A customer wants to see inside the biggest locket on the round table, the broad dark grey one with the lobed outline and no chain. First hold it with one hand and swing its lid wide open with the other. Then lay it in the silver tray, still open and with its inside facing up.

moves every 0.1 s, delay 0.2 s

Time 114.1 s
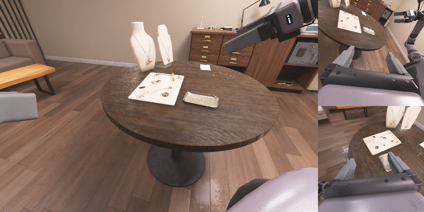C534 R550517356441555559560481578094e616547301 L455526291562536570579472445094e378555223

hold
R498504502499501501500
R496509506498502501495
R492518513496505503500
R487527520493508505495
R482537527491510506500
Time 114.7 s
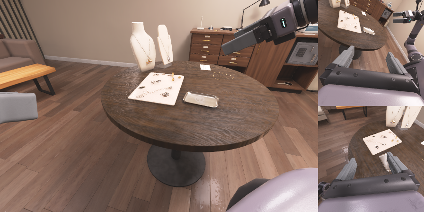C534 R549521359442555560563484576089e616549301 L455526291562536570579472445094e378555223

R478543532490512506495
R479539529491511506500
R486527522494509504500e511452486
R490518517496507503500e509434482
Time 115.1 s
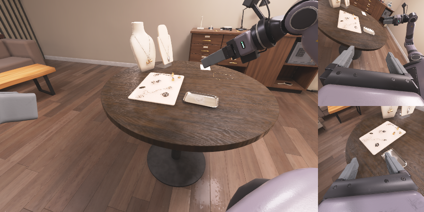C534 R540538371446559560575500566079e617546300 L455526291562536570579472445094e378555223

R490517515496506502500e498438490
R489517516496505503500e490454499
R487520521495507503495e479452507
R482528528493511503500e462443516
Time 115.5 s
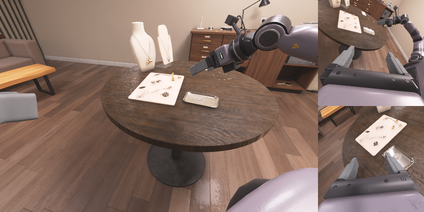C534 R537546378450561562581507559079e617522296 L456526291561536570579472445094e378555223

R476534535492514502490
R473535540493516501500
R472536543493518500495
R471534545494519499500e433501541
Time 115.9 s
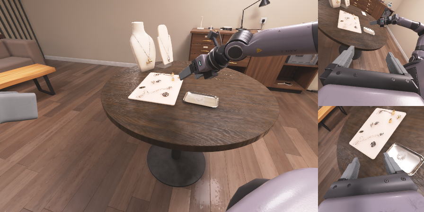C534 R528559392461566564590514541069e597502307 L456526291561536570579472445094e378555223

R470533546496521497500e438521541
R472534546497522494500e438535538
R474533542499522493500e440546533
R483523527500515495500e462539520
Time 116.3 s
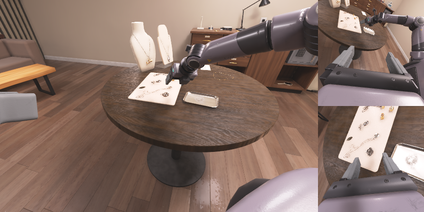C534 R516574412484572567599511512066e569509324 L455526291561536570579472445094e378555223

R494510510e486519508
hold
R499499500
hold
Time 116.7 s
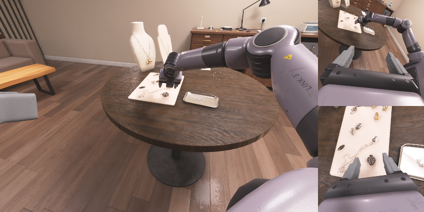C534 R512580418496573568600507499066e560519329 L455526291561536570579472445094e378555222

hold
hold
R502498500500501499500
R508494501501501499500
R515489503502502498500
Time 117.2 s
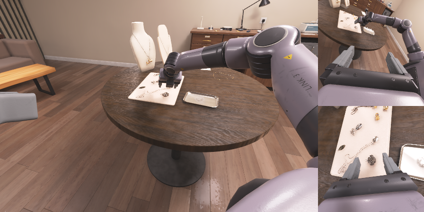C534 R512579418496573569600506498066e560519329 L455526291562536570579472445094e378555223

R524484505502503497500
R531479505502504497500
R538475504503505496500
R545472503504506495500
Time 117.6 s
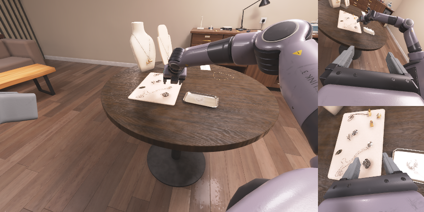C534 R522573420502571571600503495066e565515327 L455526291562536570579472445094e378555223

R551470501503506495500
R557470498503507495500
R561471494503508495500
R562473489502509496500
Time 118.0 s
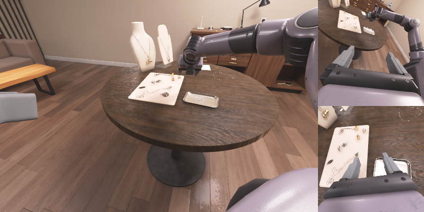C534 R543560420513566574599497486066e576509322 L456526291562536570579472445094e378555223

R563477485501509496500
R562482481500509497500
R559489478499509498500
R553496475498508499500
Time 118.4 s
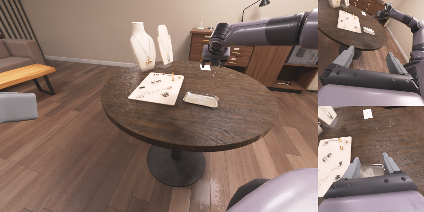C534 R570551414526564572596492473066e593507313 L455526291562536570579472445094e378555223

R546502473498506500500
R537507473498505501500
R527512474497504502500
R517516475496502503500
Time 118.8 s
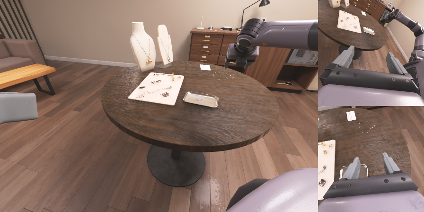C534 R589551403532566568593492465066e608513303 L456526291562536570579472445094e378555223

R507518477496500503500
R497518479497498503500e515530491
R488516481498497503500e510530495
R481514484499496503500e506532499
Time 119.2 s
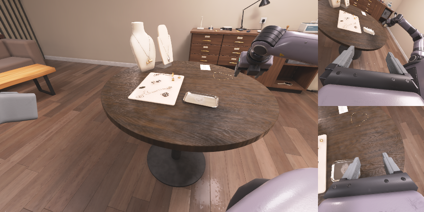C534 R592559392528571565594495466066e617526298 L455526291562536570579472445094e378555223

R476511487499494503500e502531503
R471507489500493503500e500528504
R469504490501493503500e497525507
R469501491501493502500e494523509
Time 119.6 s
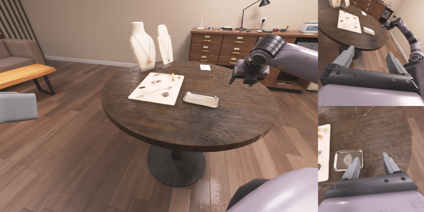C534 R582563387520572566596499473066e618539298 L455526291562536570579472445094e378555223

R469498493502492502500e491522510
R471496493502493502500e492517509
R474496494502494501500e493514508
R477494495502495501500
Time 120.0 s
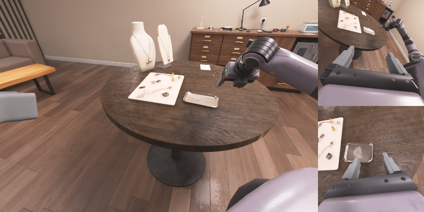C534 R569563383510571569599502483066e616548302 L456525291562536570579472445094e378555223

R482495496502496501500
R487496497502497501500
R492497498501498500500
R496498499
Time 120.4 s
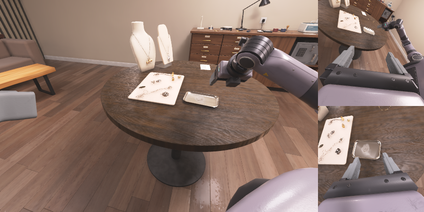C534 R561560382505569572599504490066e612552305 L455525291562536570579472445094e378555223

R499500500500499500500
R500500500
hold
hold
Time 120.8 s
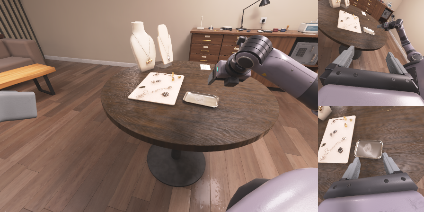C534 R560560381504569572600503491066e612552305 L456525291562536570579472445094e378555223

R497502502
R492504506
R483507512499501500500
R473511518
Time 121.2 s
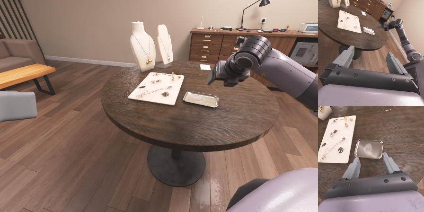C534 R558561383504569572600504491066e610554307 L455525291562536570579472445094e378555223

R466513524
R462515527500501499500
R459515529499501499500
R459516530e457503521
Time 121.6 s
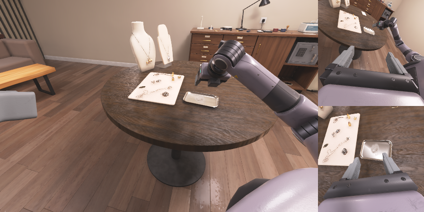C534 R545566392505570571599503490066e594563318 L456525291561536570579472445094e378555223

R460516531500501500500e461498517
R461516531500501500500e461493516
R462517532499501500500e463485515
R464518533499501500500e462483513
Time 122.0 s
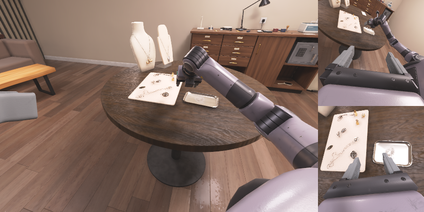C534 R525573407507571570599501488066e576563326 L455526291561536570579472445094e378555223

R466521533e461482511
R469525530499501500500e460484507
R478524525e465488504
R484523518e473493501
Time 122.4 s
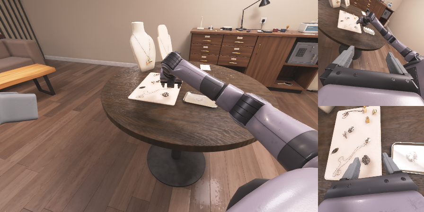C534 R513581419509572569599500487066e558556331 L456526291561536570579472445094e378555223

R492518511e484497500
R497512505
R500507502
hold
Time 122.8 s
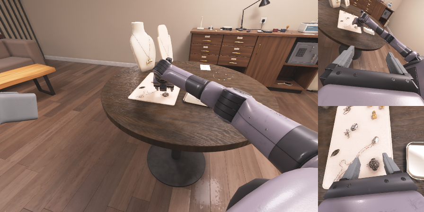C534 R509588424509572569599500487066e550554331 L455526291562536570579472445094e378555223

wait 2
R501501500
R501503499500501500500
R501505498
R501506498
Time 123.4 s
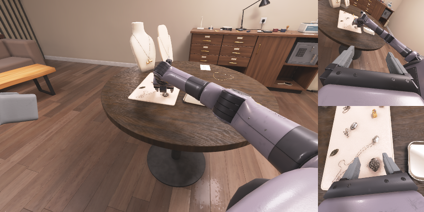C534 R509589424509572569599500487066e550555331 L455526291562536570579472445094e378555223

R501506498
R500506498500501500500
R500506499
R500506500
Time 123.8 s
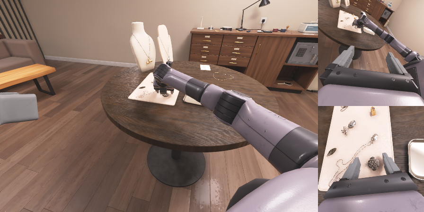C534 R509592423510572569599500485066e551556330 L455526291562536570579472445094e378555223

R500506500
R500500500
hold
hold
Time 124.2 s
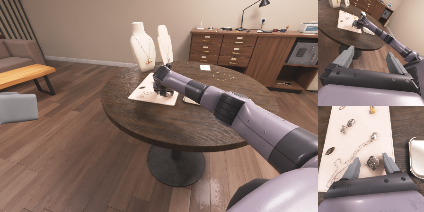C534 R509593423510571569599500485066e551556330 L455526291562536570579472445094e378556223

hold
hold
hold
hold
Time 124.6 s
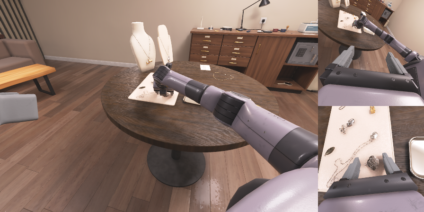C534 R509593423510572569599500485066e551556330 L455526291562536570579472445094e378555223

R500500500500500500460
R500500500500500500460
R500500500500500500460
hold
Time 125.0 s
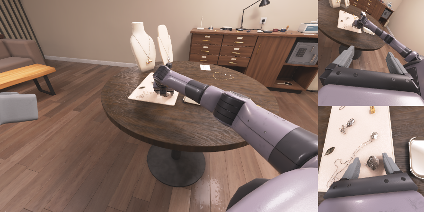C534 R509593423510572569599500485066e551556330 L455526291562536570579472445094e378555223

R500500500500500500460
R500500500500500500490
R500500500500500500490
R500500500500500500490
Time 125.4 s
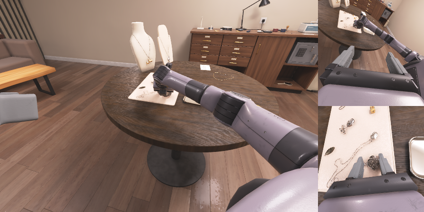C534 R509593423510572569599500485044e551556330 L455526291562536570579472445094e378555223

hold
hold
hold
hold
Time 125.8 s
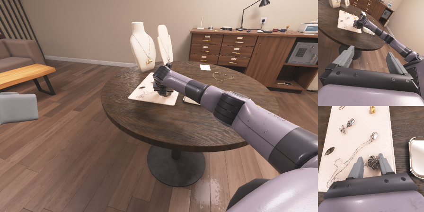C534 R509593423510572569599500485044e551556330 L455526291562536570579472445094e378555223

hold
R501495497500498500500
R502490491499496500500
R504486482498492500500
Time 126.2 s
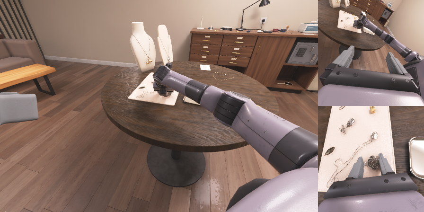C534 R509593423510572569599500485044e552556330 L455526291562536570579472445094e378555223

R505485474498488500500
R507487467498484500500
R508491463498482500500
R508496461498482500500
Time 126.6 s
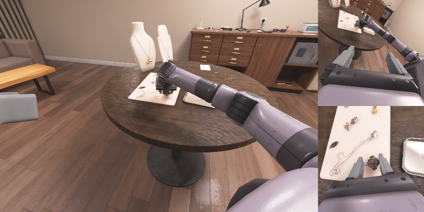C534 R511587412498573568600500502044e567557330 L456526291562536570579472445094e378556222

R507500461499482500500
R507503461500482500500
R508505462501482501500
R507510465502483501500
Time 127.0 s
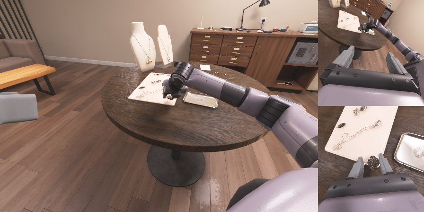C534 R514586396481574564596500528044e586557324 L455526291562536570579472445094e378556223

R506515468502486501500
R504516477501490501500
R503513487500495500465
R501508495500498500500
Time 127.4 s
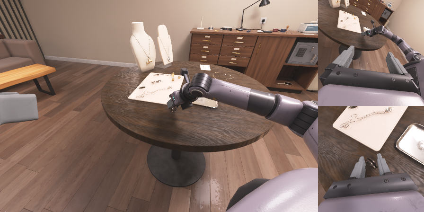C534 R517591383467572561588500547034e599556316 L455526291562536570579472445094e378556223

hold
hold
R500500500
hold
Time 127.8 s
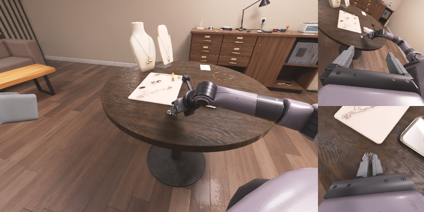C534 R517593381466572561587500549000e600556315 L456526291562536570579472445094e378555223

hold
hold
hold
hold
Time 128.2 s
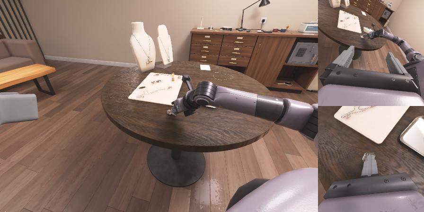C534 R517593381466572561587500549000e600556315 L455526291562536570579472445094e378555223

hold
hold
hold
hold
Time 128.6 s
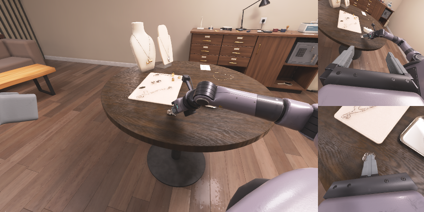C534 R517593381466572561587500549000e600556315 L455526291562536570579472445094e378555223

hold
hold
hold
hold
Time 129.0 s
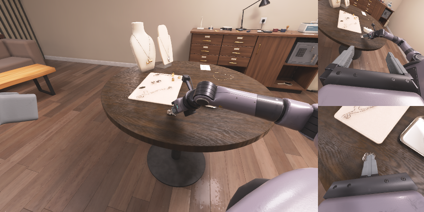C534 R517593381466572561587500549000e600556315 L455526291562536570579472445094e378555223

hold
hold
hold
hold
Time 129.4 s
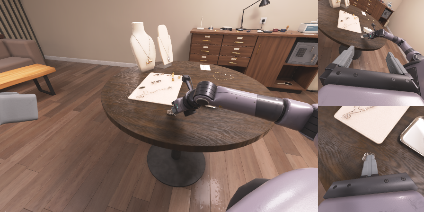C534 R517593381466572561587500549000e600556315 L455526291562536570579472445094e378555223

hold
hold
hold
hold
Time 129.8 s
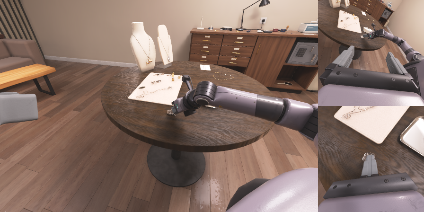C534 R517593381466572561587500549000e600556315 L455526291562536570579472445094e378555223

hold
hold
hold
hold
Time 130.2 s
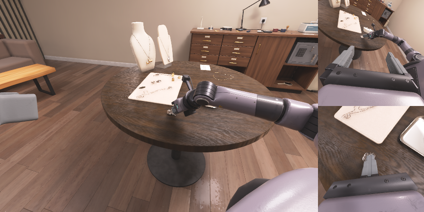C534 R517593381466572561587500549000e600556315 L455526291562536570579472445094e378555223

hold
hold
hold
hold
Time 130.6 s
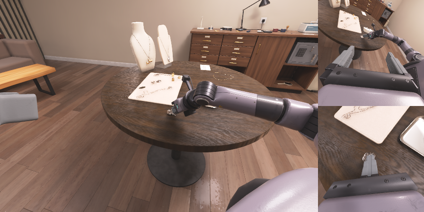C534 R517593381466572561587500549000e600556315 L455526291562536570579472445094e378555223

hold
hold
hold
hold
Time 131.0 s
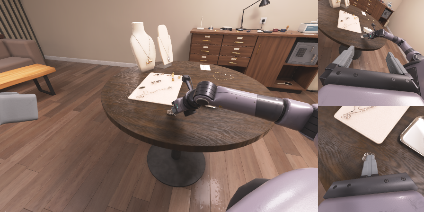C534 R517593381466572561587500549000e600556315 L455526291562536570579472445094e378555223

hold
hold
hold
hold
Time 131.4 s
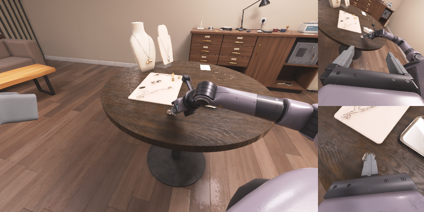C534 R517593381466572561587500549000e600556315 L455526291562536570579472445094e378555223

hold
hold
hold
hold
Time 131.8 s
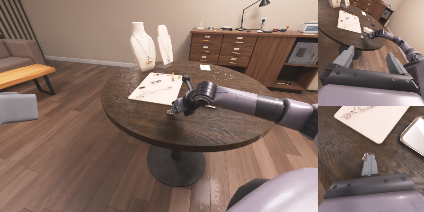C534 R517593381466572561587500549000e600556315 L455526291562536570579472445094e378555223

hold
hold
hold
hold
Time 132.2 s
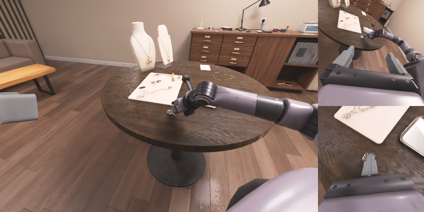C534 R517593381466572561587500549000e600556315 L455526291562536570579472445094e378555223

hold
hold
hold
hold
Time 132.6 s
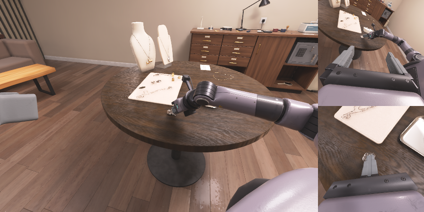C534 R517593381466572561587500549000e600556315 L455526291562536570579472445094e378555223

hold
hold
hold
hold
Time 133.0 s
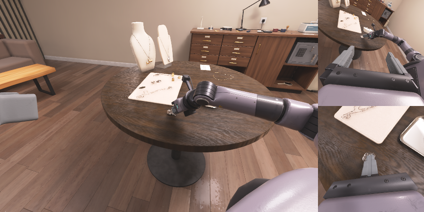C534 R517593381466572561587500549000e600556315 L455526291562536570579472445094e378555223

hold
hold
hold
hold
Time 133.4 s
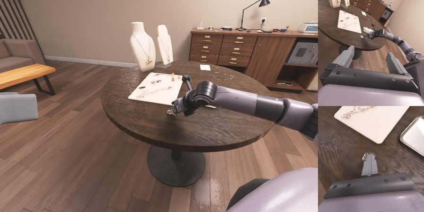C534 R517593381466572561587500549000e600556315 L455526291562536570579472445094e378555223

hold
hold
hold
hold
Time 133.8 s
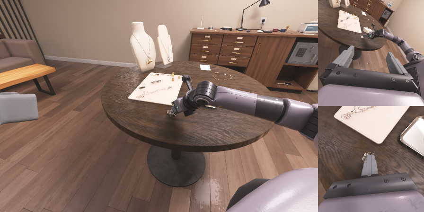C534 R517593381466572561587500549000e600556315 L455526291562536570579472445094e378555223

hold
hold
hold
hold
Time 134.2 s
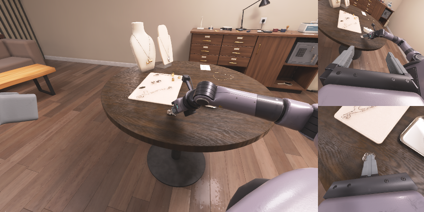C534 R517593381466572561587500549000e600556315 L455526291562536570579472445094e378555223

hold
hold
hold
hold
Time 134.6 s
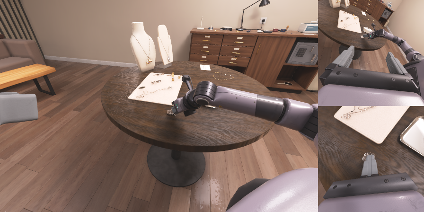C534 R517593381466572561587500549000e600556315 L455526291562536570579472445094e378555223

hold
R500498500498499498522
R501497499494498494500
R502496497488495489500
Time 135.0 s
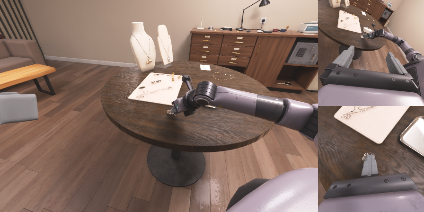C534 R517593381466572560587500549000e600556316 L455526291562536570579472445094e378555223

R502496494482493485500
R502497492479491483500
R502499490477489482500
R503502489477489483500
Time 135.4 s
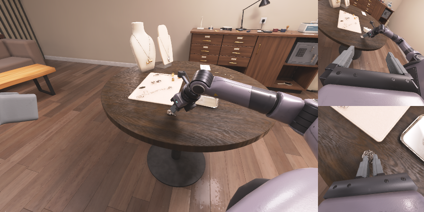C534 R518591379478590538582495557022e591554322 L455526291561536570579472445094e378555223

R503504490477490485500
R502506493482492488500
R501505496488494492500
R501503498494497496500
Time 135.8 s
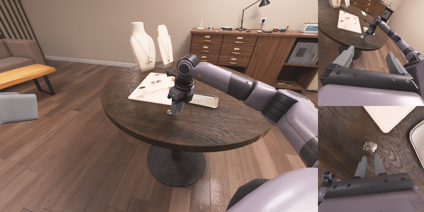C534 R519593376494600508573499569022e577552328 L456526291561536570579472445094e378555223

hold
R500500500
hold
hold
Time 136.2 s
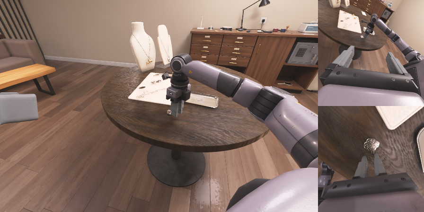C534 R520594375500600500570500572022e574552329 L455526291562536570579472445094e378555223

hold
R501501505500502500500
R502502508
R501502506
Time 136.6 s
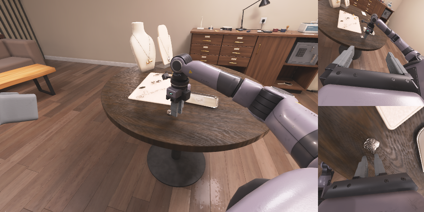C534 R520594375500600500570500571022e574552329 L455526291562536570579472445094e378555223

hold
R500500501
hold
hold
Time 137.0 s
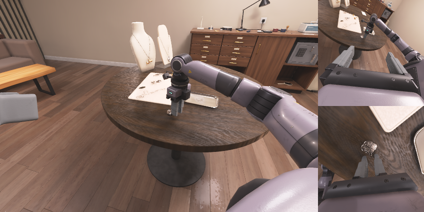C534 R520594377500600500571500570022e573552329 L455526291562536570579472445094e378555223

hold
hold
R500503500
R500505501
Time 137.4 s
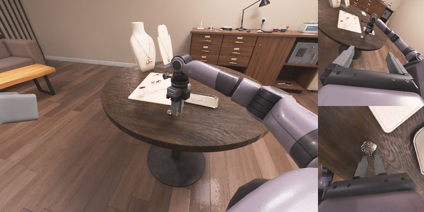C534 R520594377500600500571500570022e573552329 L455526291562536570579472445094e378555223

R500506501
R500506501500501500500
R500506500
R500506500
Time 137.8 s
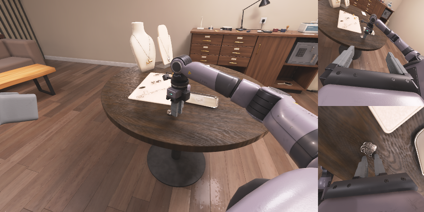C534 R520596377500600500571500570022e573553329 L455526291562536570579472445094e378555223

R500506500
R500506500
R500500500
hold
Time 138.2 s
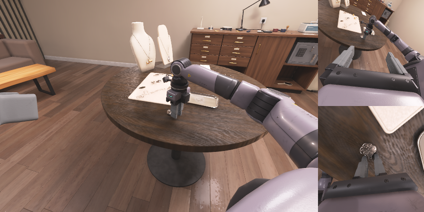C534 R520598378500600500572500570022e573554329 L455526291562536570579472445094e378555223

hold
hold
hold
hold
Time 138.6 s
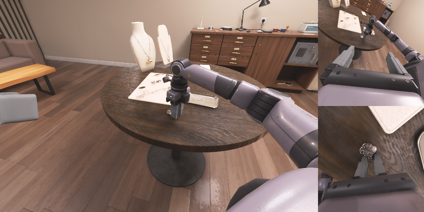C534 R520598377500600500572500570022e573553329 L455526291562536570579472445094e378556223

hold
hold
hold
R500500499
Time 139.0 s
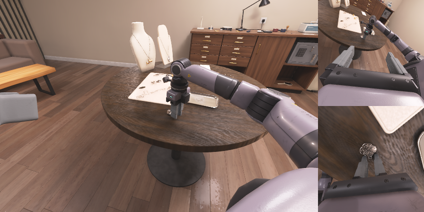C534 R520598378500600500572500570022e573553329 L455526291562536570579472445094e378555223

R500500498500500500478
hold
hold
hold
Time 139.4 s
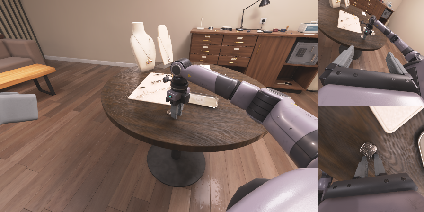C534 R520598377500600500572500570022e573554329 L455526291562536570579472445094e378555223

hold
hold
hold
hold
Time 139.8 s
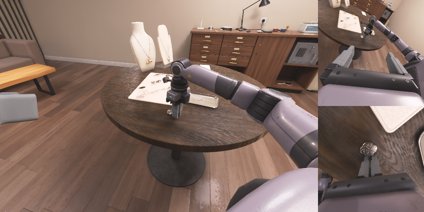C534 R520598377500600500572500570008e573554329 L455526291562536570579472445094e378555223

hold
hold
hold
hold
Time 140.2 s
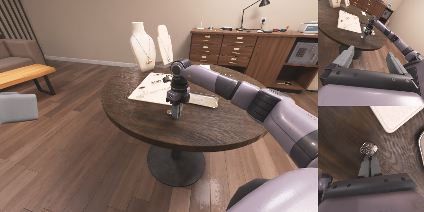C534 R520598377500600500572500570008e573554329 L455526291562536570579472445094e378555223

hold
hold
hold
hold
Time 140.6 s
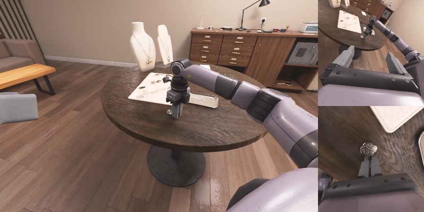C534 R520598377500600500572500570008e573554329 L455526291562536570579472445094e378555223

hold
hold
hold
hold
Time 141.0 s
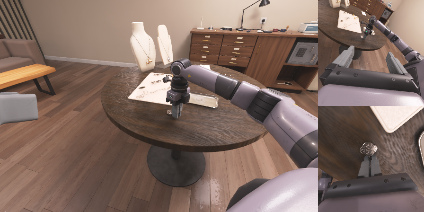C534 R520598377500600500572500570008e573554329 L455526291562536570579472445094e378555223

hold
hold
hold
hold
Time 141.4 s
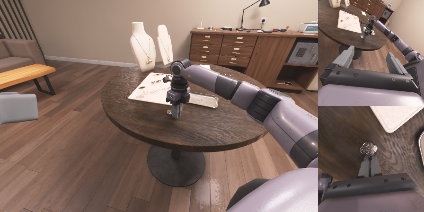C534 R520598377500600500572500570008e573554329 L455526291562536570579472445094e378555223

hold
hold
hold
hold
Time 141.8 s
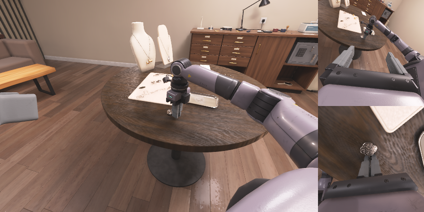C534 R520598377500600500572500570008e573554329 L455526291562536570579472445094e378555223

hold
hold
hold
hold
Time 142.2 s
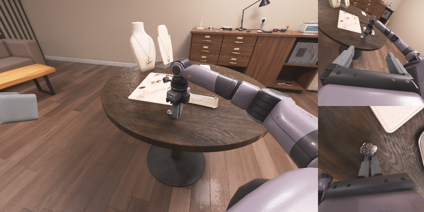C534 R520598377500600500572500570008e573554329 L455526291562536570579472445094e378555223

hold
hold
hold
hold
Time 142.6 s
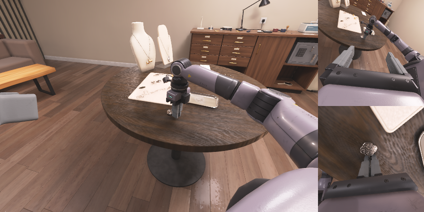C534 R520598377500600500572500570008e573554329 L455526291562536570579472445094e378555223

hold
R500499499
R500495498500498500500
R500489498501495500500
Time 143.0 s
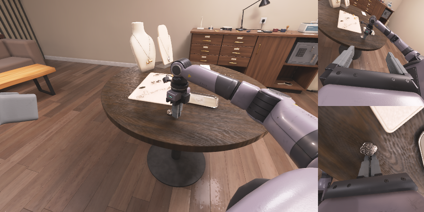C534 R520598377500600500572500570008e573554329 L455526291562536570579472445094e378555223

R498480496502490501500 L500504502502500501500
R495474493503485503500 L501508504504501502497
R492469489504479504500 L502514507507502503500
R489468486504474504500 L503519511510502503491
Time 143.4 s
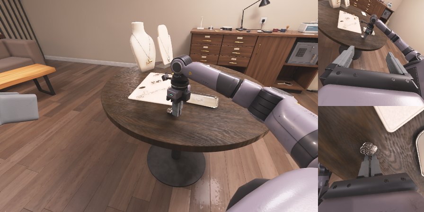C534 R519592375499600502564499577008e575551329 L456527291561536571579474444094e378557222

R485470484505471503500 L504526516514503505500
R482473482506470503500 L507530520517503506485
R479476480507471503500 L510532524519503507500
R477478479508471503500 L512532526520503508495
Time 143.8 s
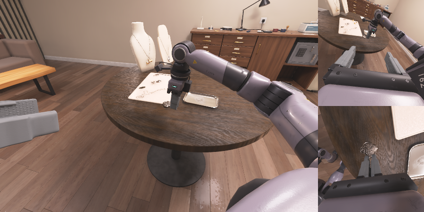C534 R514579369492599507530496595008e577547329 L457536297562527573578489438079e381568219

R476481478508471502500 L515529529520502509500
R475483477508471501500 L518525531520501508500
R475484476509471501500 L521519532518501507500
R475484476510471501500 L521514532515500506500
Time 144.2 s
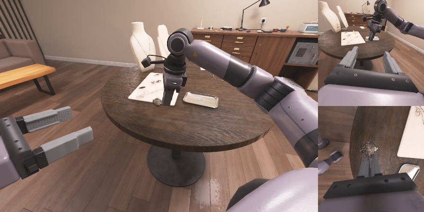C534 R504570360484598513488485598008e574545330 L463548309563512577575517436074e388581221

R475485476510471501500 L521509530511500505500
R475486477510472500500 L520506528507500503500
R477487479509476500500 L519503525504500502500
R481489482508480500500 L517501522502499501500
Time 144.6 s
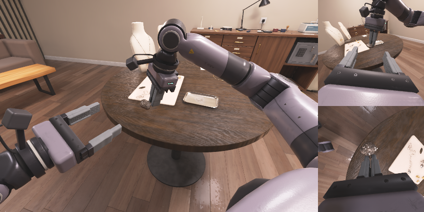C534 R493564350476595519448471581008e570543331 L472554322563502578572535441074e397585230

R487492487506485500500 L515500519
R492495491504490500500 L513500517e511496516
R496498496502495500500 L510500514500500500500e507495513
L508499510
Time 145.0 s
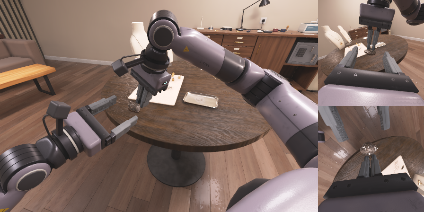C534 R486559343471593522429464560008e566541332 L479555331562500578572538442074e404586238

L505500507
L503500504
L501500502
hold
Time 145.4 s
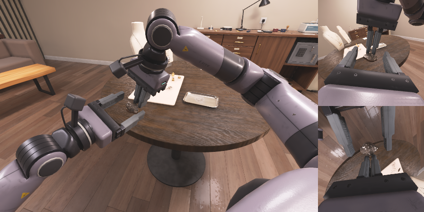C534 R485559343471593523427463558008e566541332 L482554335563500578572538442074e407585241

hold
hold
hold
hold
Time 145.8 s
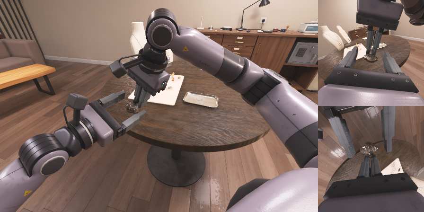C534 R485559343471593523427463558008e566541332 L482554336562500578572538442074e407585241

hold
hold
hold
hold
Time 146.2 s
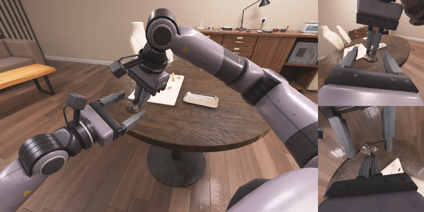C534 R485559343471593523427463558008e566541332 L482554336562500578572538442074e407585241

hold
hold
hold
L502500500502499499480
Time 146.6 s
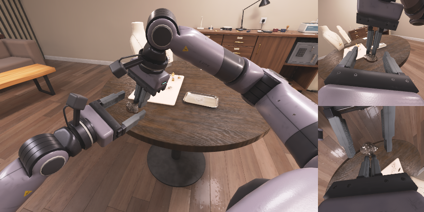C534 R485559343471593523427463558008e566541332 L482554336562500578572537442074e407585241

L503500500503498499500
hold
hold
hold
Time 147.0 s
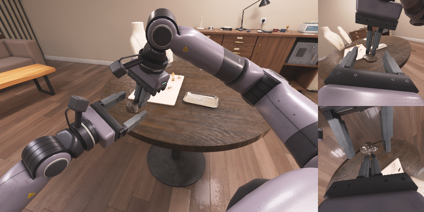C534 R485559343471593523427463558008e566541332 L483554336561497579574538444066e409587241

hold
hold
hold
hold
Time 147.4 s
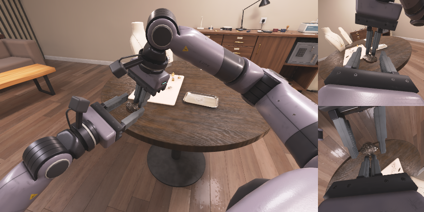C534 R485559343471593523427463558008e566541332 L483554336561497579574538444054e409587241

hold
hold
hold
hold
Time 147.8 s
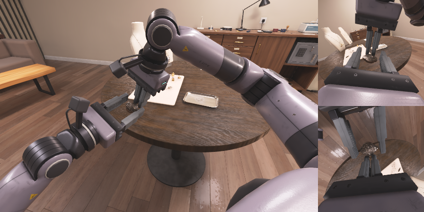C534 R485559343471593523427463558008e566541332 L483554336561497579574538444054e409587241

hold
hold
hold
hold
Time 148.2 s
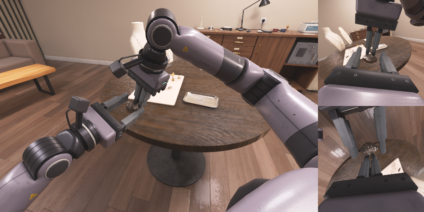C534 R485559343471593523427463558008e566541332 L483554336561497579574538444054e409587241

hold
hold
hold
hold
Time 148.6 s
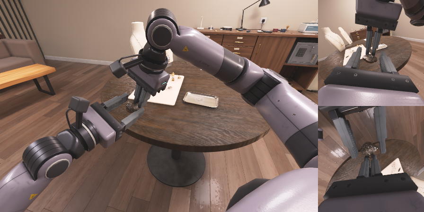C534 R485559343471593523427463558008e566541332 L483554336561497579574538444054e409587241

hold
hold
hold
hold
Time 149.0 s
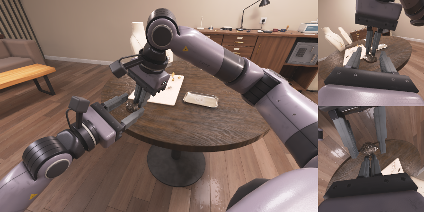C534 R485559343471593523427463558008e566541332 L483554336561497579574538444054e409587241

hold
hold
hold
hold
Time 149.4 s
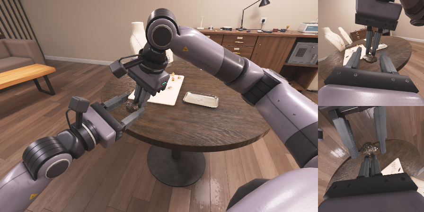C534 R485559343471593523427463558008e566541332 L483554336561497579574538444054e409587241

hold
hold
hold
hold
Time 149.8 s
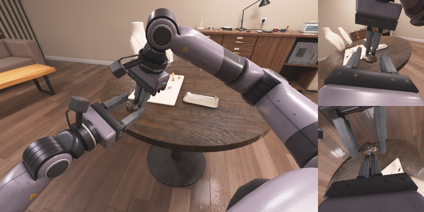C534 R485559343471593523427463558008e566541332 L483554336561497579574538444054e409587241

L500500500500500500497
hold
hold
hold
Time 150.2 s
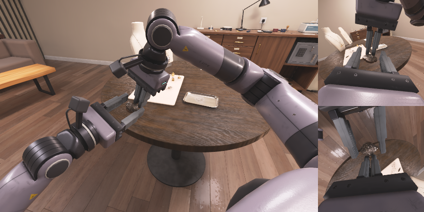C534 R485559343471593523427463558008e566541332 L483554336561497579574538444054e409587241

L500500500500500500497
hold
L500500500500500500497
hold
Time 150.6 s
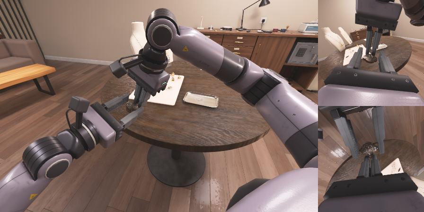C534 R485559343471593523427463558008e566541332 L483554336561497579574538444048e409587241

L500500500500500500497
hold
L500500500500500500497
hold
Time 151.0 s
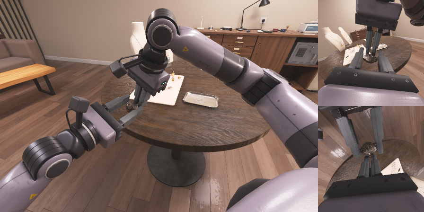C534 R485559343471593523427463558008e566541332 L483554336561497579574538444043e409587241

hold
hold
hold
hold
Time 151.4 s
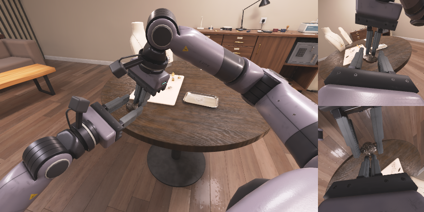C534 R485559343471593523427463558008e566541332 L483554336561497579574538444043e409587241

hold
hold
hold
hold
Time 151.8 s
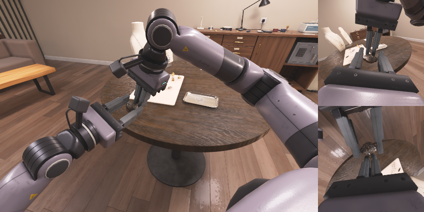C534 R485559343471593523427463558008e566541332 L483554336561497579574538444043e409587241

hold
hold
L500499500499500498500
L500499500497500496500
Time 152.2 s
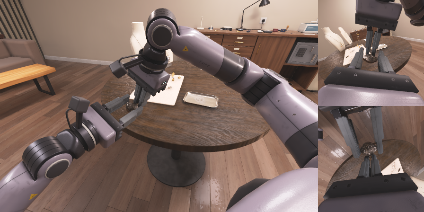C534 R485559343471593523427463558008e566541332 L483554336561497579574538444043e409587241

L500498501493500491500
L500496501490501487500
L499496501488501484500
L498495501487501482500
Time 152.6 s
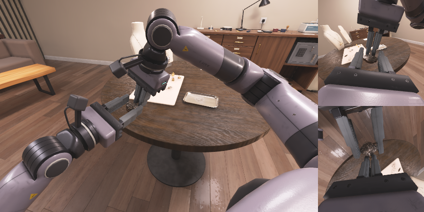C534 R485559343471593523428463558008e566541332 L483554336561497579577527442043e411589241

L498495502486500481500
L498495502485500481500
L498496502486501482500
L497496503486501481500
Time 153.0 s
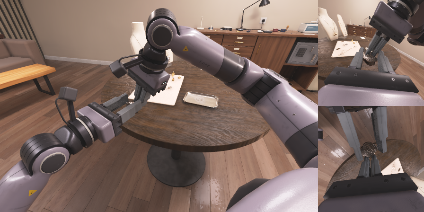C534 R485559343471593523428463558008e566541332 L482552336561497579579494439042e417592241

L497497503486501481500e511504501
L497497503486500481500
L496498503486500481500
L496498503486500481500
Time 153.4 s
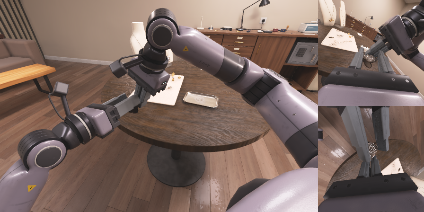C534 R485559343471593523428463558008e566541332 L481550337561497579572461443042e422595241

L496498504486501482500
L496498504485501482500
R500500499 L496499504486500481500
L496500504486500481500
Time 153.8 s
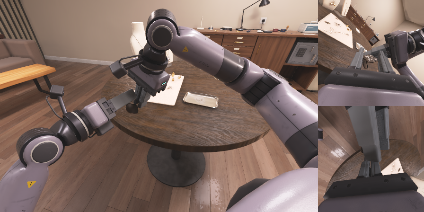C534 R485559343471593523428463558008e566541332 L479549338562497579556432454042e427596242

L496500504486500481500
L496500504486500481500
L496501504486500482500
L496501504486501482500
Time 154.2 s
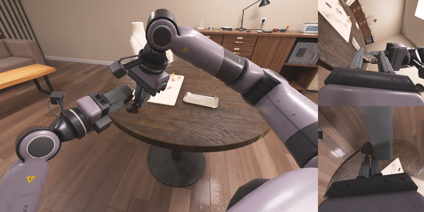C534 R485559343471593523428463558008e566541332 L477549340561497579534410471042e434598242

L496502504486500481500
L496503504486500481500e509501501
L497503503486500482500e499500500
L497503503486500482500
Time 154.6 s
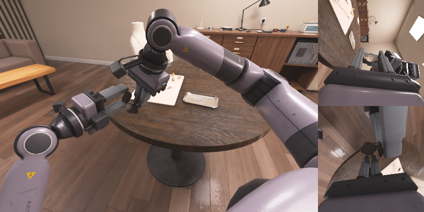C534 R485559343471593523428463558008e566541332 L475550341561497579507401491042e438598243

L498502503488500485500e502500500
L499502502492500489500
L499501501496500495500
hold
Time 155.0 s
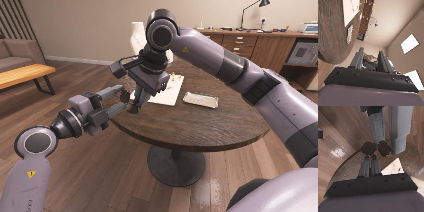C534 R485559343471593523428463558008e566541332 L474551342561498579483402510042e438598243

L501500501500500500500
hold
hold
hold
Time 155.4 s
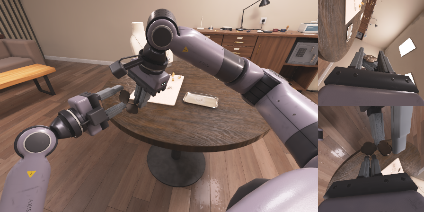C534 R485559343471593523428463558008e566541332 L474551342561497579480403512042e439598243

hold
hold
hold
hold
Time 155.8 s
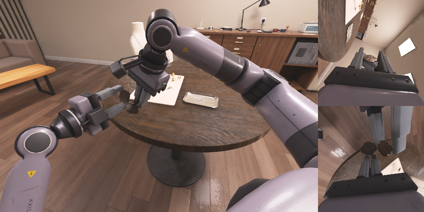C534 R485559343471593523428463558008e566541332 L474551342561497579480403512042e439598243

hold
hold
hold
hold
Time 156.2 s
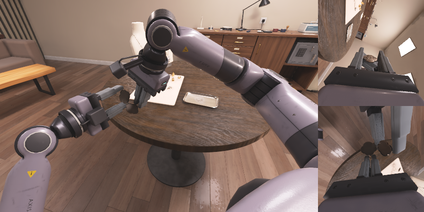C534 R485559343471593523428463558008e566541332 L474551342561497579480403512042e439598243

hold
hold
hold
hold
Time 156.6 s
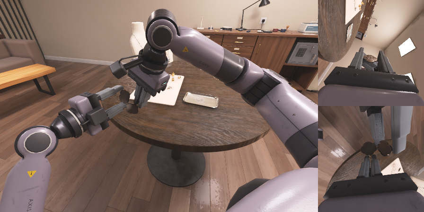C534 R485559343471593523428463558008e566541332 L474551342561497579480403512042e439598243

hold
hold
hold
hold
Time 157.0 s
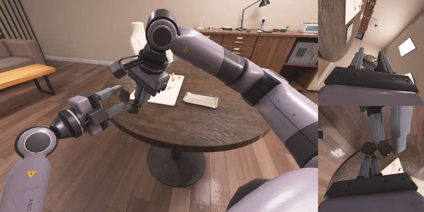C534 R485559343471593523428463558008e566541332 L474551342561497579480403512042e439598243

hold
hold
hold
hold
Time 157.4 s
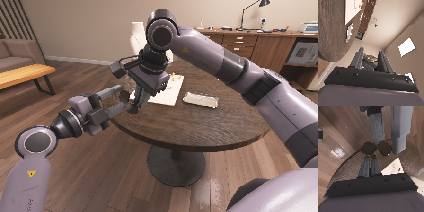C534 R485559343471593523428463558008e566541332 L474551342561497579480403512042e439598243

hold
hold
hold
hold
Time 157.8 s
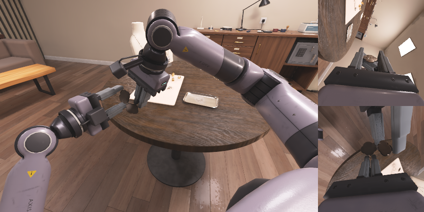C534 R485559343471593523428463558008e566541332 L474551342561497579480403512042e439598243

hold
hold
hold
hold
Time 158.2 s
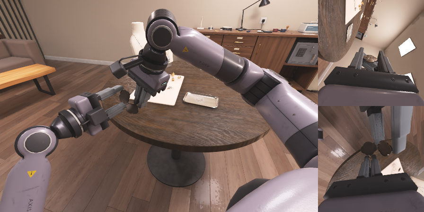C534 R485559343471593523428463558008e566541332 L474551342561497579480403512042e439598243

hold
hold
hold
hold
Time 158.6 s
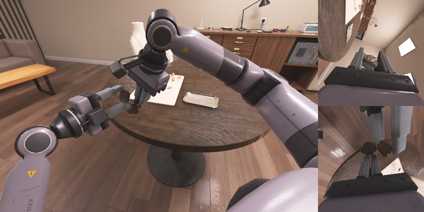C534 R485559343471593523428463558008e566541332 L474551342561497579480403512042e439598243

hold
hold
hold
hold
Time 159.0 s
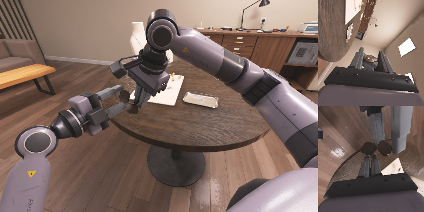C534 R485559343471593523428463558008e566541332 L474551342561497579480403512042e439598243

L501500500500500500518
hold
hold
hold
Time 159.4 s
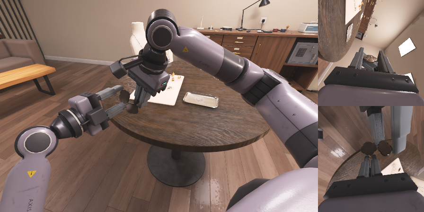C534 R485559343471593523428463558008e566541332 L474551342561497579480403512042e439598243

hold
hold
L498500498500500500497
L495500494
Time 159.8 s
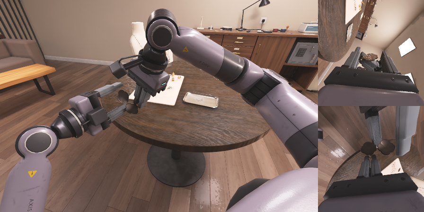C534 R485559342471593523427463558008e566541332 L474551342561497579480403512060e439598243

L490500488
L485500482
R502500502500501500500 L480501475
R505500506499503500500 L476501469
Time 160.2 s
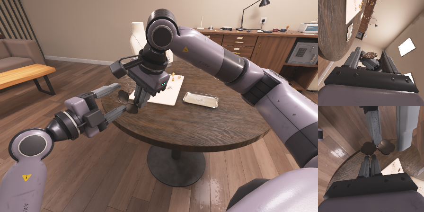C534 R485559342471593523427463558008e566541332 L471551339561497579480403512058e436600240

R510501512498507501500 L476501469500500500503
R513502516497512502500 L479501473
R516502519496518504500 L484501479
R517502521494523505500 L488500485
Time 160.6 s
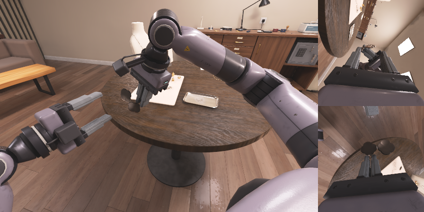C534 R488560346472593523432464564008e569542331 L462552326561498579480403512057e431605231

R518503522493526505500 L493500491
R517503521493528505500
R517503520494529505500
R517503520494529506500
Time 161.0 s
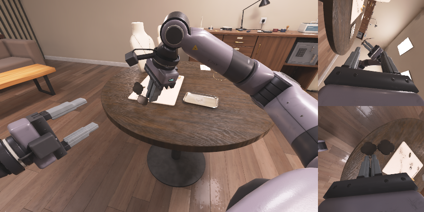C534 R496561355473593524461467586008e574543330 L457552321561498579480403512060e428606227

R517504520494528506500
R517504520494528506500
R516504519494529506500
R517504519494529506500
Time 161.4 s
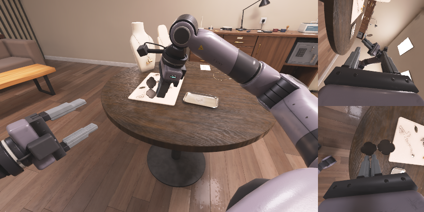C534 R504562364476593527508475596008e578544329 L457552321561498579480403512060e428606227

R517504519495528506500
R517505520495528507500
R516505520495529507500
R516506519495529507500
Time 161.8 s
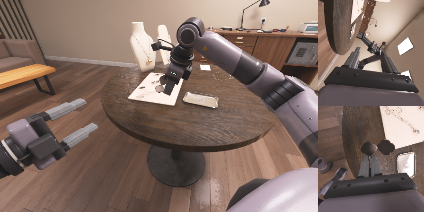C534 R510564371478593528545484588008e581545328 L457552321561498579480403512060e428606227

R516505519495528507500
R517505519495528507500
R517506519496528507500
R517507519496529507500
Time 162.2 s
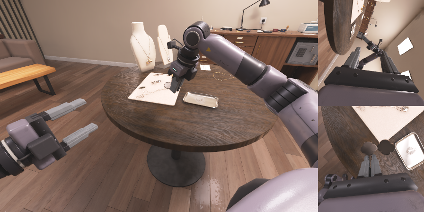C534 R517566380481593530578497562008e582546327 L457552321561498579480403512060e428606227

R517507519496529508500
R516507519496528508500
R516507519496528508500
R515508519497528508500
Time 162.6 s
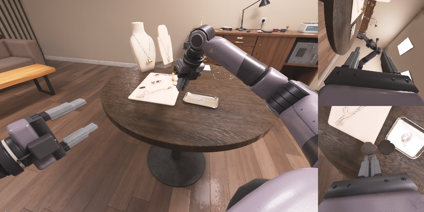C534 R525569388483593532597509524008e583548327 L457552321561498579480403512060e428606227

R516508519497529507500
R516509519497529508500
R515509518497528508500
R516510518497528508500
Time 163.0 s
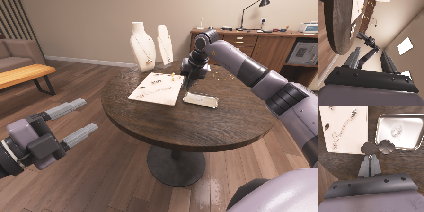C534 R532573396486593533596521482008e583549327 L457552321561498579480403512060e428606227

R515511517497528509500
R515513517498529509500
R515514517498528508500
R515516517498526508500
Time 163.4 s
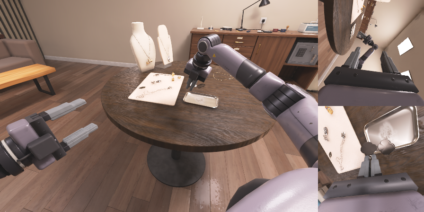C534 R539578404488593535573532440008e582550327 L457552321561498579480403512060e428606227

R514518516499522507500
R513520515499518506500
R510517512499512504500
R507514508500507502500
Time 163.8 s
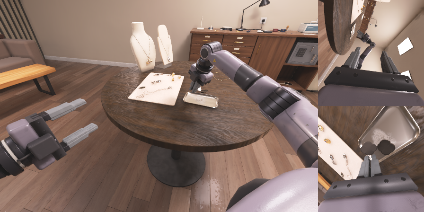C534 R544585410491593537548536420008e580552327 L457552321561498579480403512060e428606227

R504509505
hold
R500501500500500500500
hold
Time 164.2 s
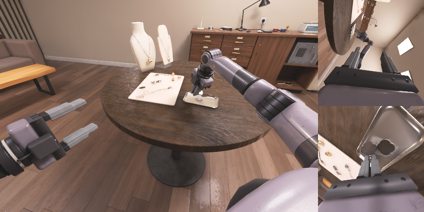C534 R547590414491592537540538416008e579554327 L457552321561498579480403512060e428606227

hold
hold
hold
hold
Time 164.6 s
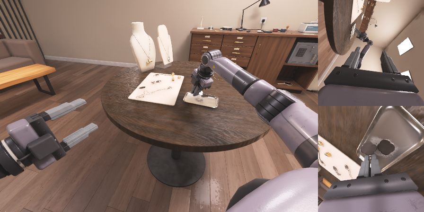C534 R547590413491592537539537416008e579554327 L457552321561498579480403512060e428606227

hold
hold
hold
hold
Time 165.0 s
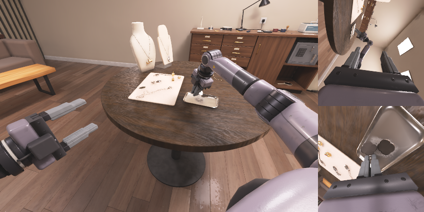C534 R547590413491592537540537416008e579554327 L457552321561498579480403512060e428606227

hold
hold
hold
hold
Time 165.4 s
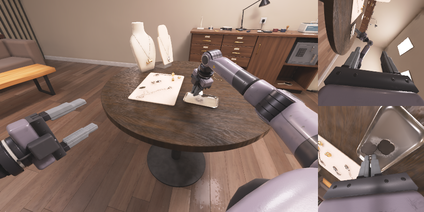C534 R547590413491592537540537416008e579554327 L457552321561498579480403512060e428606227

hold
hold
hold
hold
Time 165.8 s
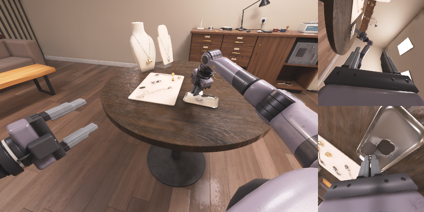C534 R547590413491592537540538416008e579554327 L457552321561498579480403512060e428606227

hold
hold
hold
hold
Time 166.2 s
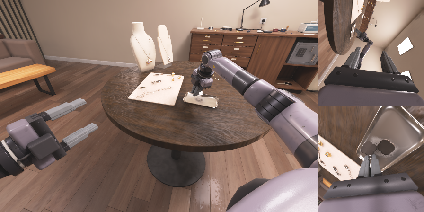C534 R547590413491592537540537416008e579554327 L457552321561498579480403512060e428606227

hold
hold
hold
hold
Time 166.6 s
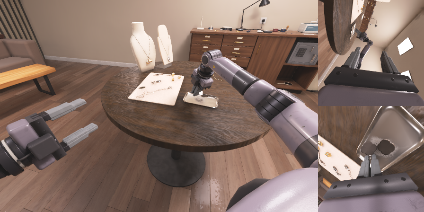C534 R547590413491592537540537416008e579554327 L457552321561498579480403512060e428606227

hold
hold
hold
hold
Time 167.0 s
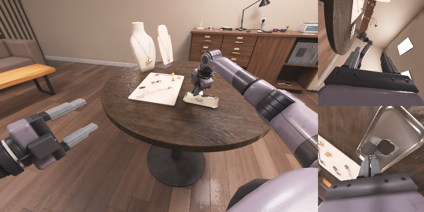C534 R547590413491592537540537416008e579554327 L457552321561498579480403512060e428606227

hold
hold
R500502497
R500504495
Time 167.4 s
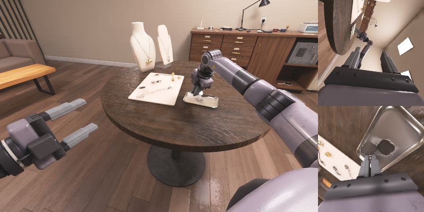C534 R547590413491592537540537416008e579554327 L457552321561498579480403512060e428606227

R500507495
R500508496
R500505497
hold
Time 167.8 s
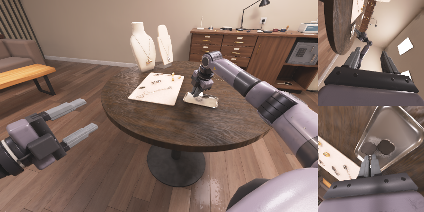C534 R547592412491592537540538416008e581555326 L457552321561498579480403512060e428606227

R500500500
hold
hold
R500501500
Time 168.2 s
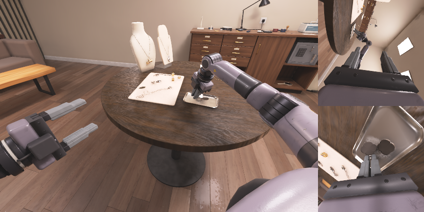C534 R547593411491592537539538416008e581555326 L457552321561498579480403512060e428606227

R500503500
R500506500
R500506500
R500506500
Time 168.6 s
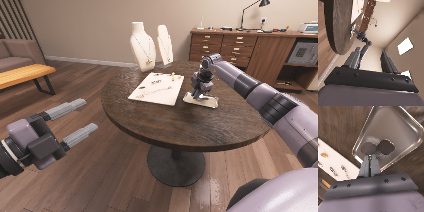C534 R547594411491592537540538416008e581556326 L457552321561498579480403512060e428606227

R500505500
R500506500
R500500500
hold
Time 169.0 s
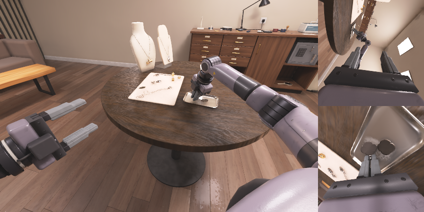C534 R547596411491592537540538416008e582557326 L457552321561497579480403512060e428606227

hold
hold
hold
hold
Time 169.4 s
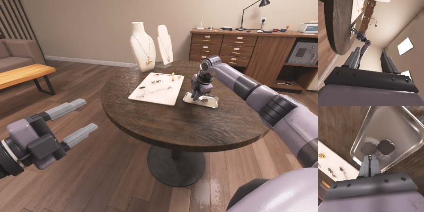C534 R547596411491592537540538416008e581557326 L457552321561498579480403512060e428606227

hold
hold
R500500500500500500510
R500500500500500500507
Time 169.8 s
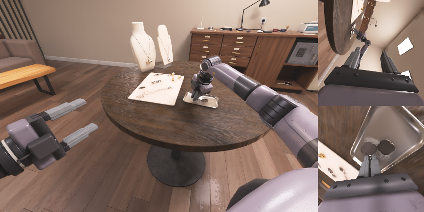C534 R547596411491592537540538416008e581557326 L457552321561498579480403512060e428606227

hold
hold
R501501499499500500490
R500498498
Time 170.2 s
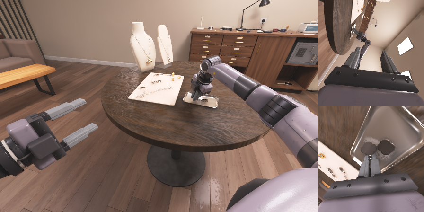C534 R547595411491592537540538416018e581556326 L457552321561497579480403512060e428606227

R499492495500500500512
R499482489
R499475483500500500529
R497469477
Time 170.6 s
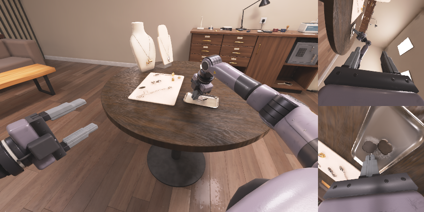C534 R547593410491592537540537416002e584556325 L457552321561498579480403512060e428606227

R496464473500500500524
R497466472
R498471473
R498479478
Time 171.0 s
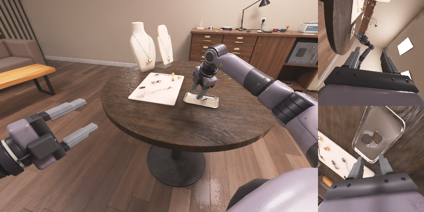C534 R546579400491592538539538416049e591552323 L457552321561497579480403512060e428606227

R498485485
R499492492
hold
hold
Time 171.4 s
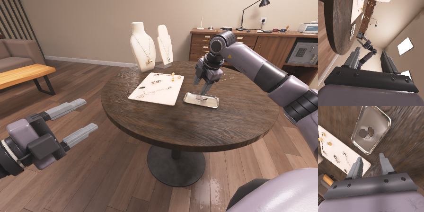C534 R545571391491592537539538416049e593550321 L457552321561498579480403512060e428606227

hold
hold
hold
hold
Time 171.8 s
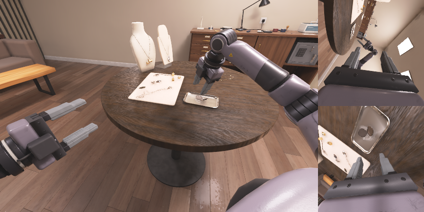C534 R545571391491592537539538416049e593550321 L457552321561498579480403512060e428606227

hold
hold
hold
R500500500500500499500
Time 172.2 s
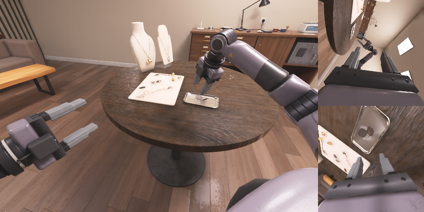C534 R545571391491592537539538416049e593550321 L457552321561498579480403512060e428606227

hold
hold
hold
hold
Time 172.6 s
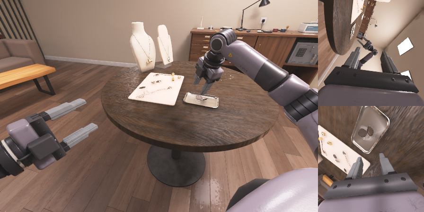C534 R545571391492593537540537416049e593550322 L457552321561498579480403512060e428606227

hold
hold
hold
hold
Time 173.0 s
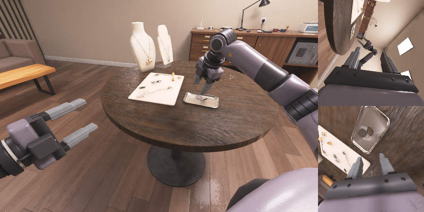C534 R545571391492593537539537416049e593550322 L457552321561498579480403512060e428606227

hold
hold
hold
hold
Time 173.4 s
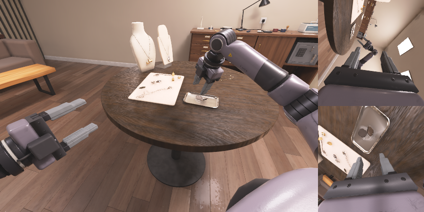C534 R545571391492593537540537416049e593550322 L457552321561498579480403512060e428606227

hold
hold
hold
hold
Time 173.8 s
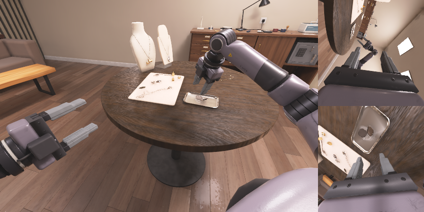C534 R545571391492593537540537416049e593550322 L457552321561498579480403512060e428606227

done
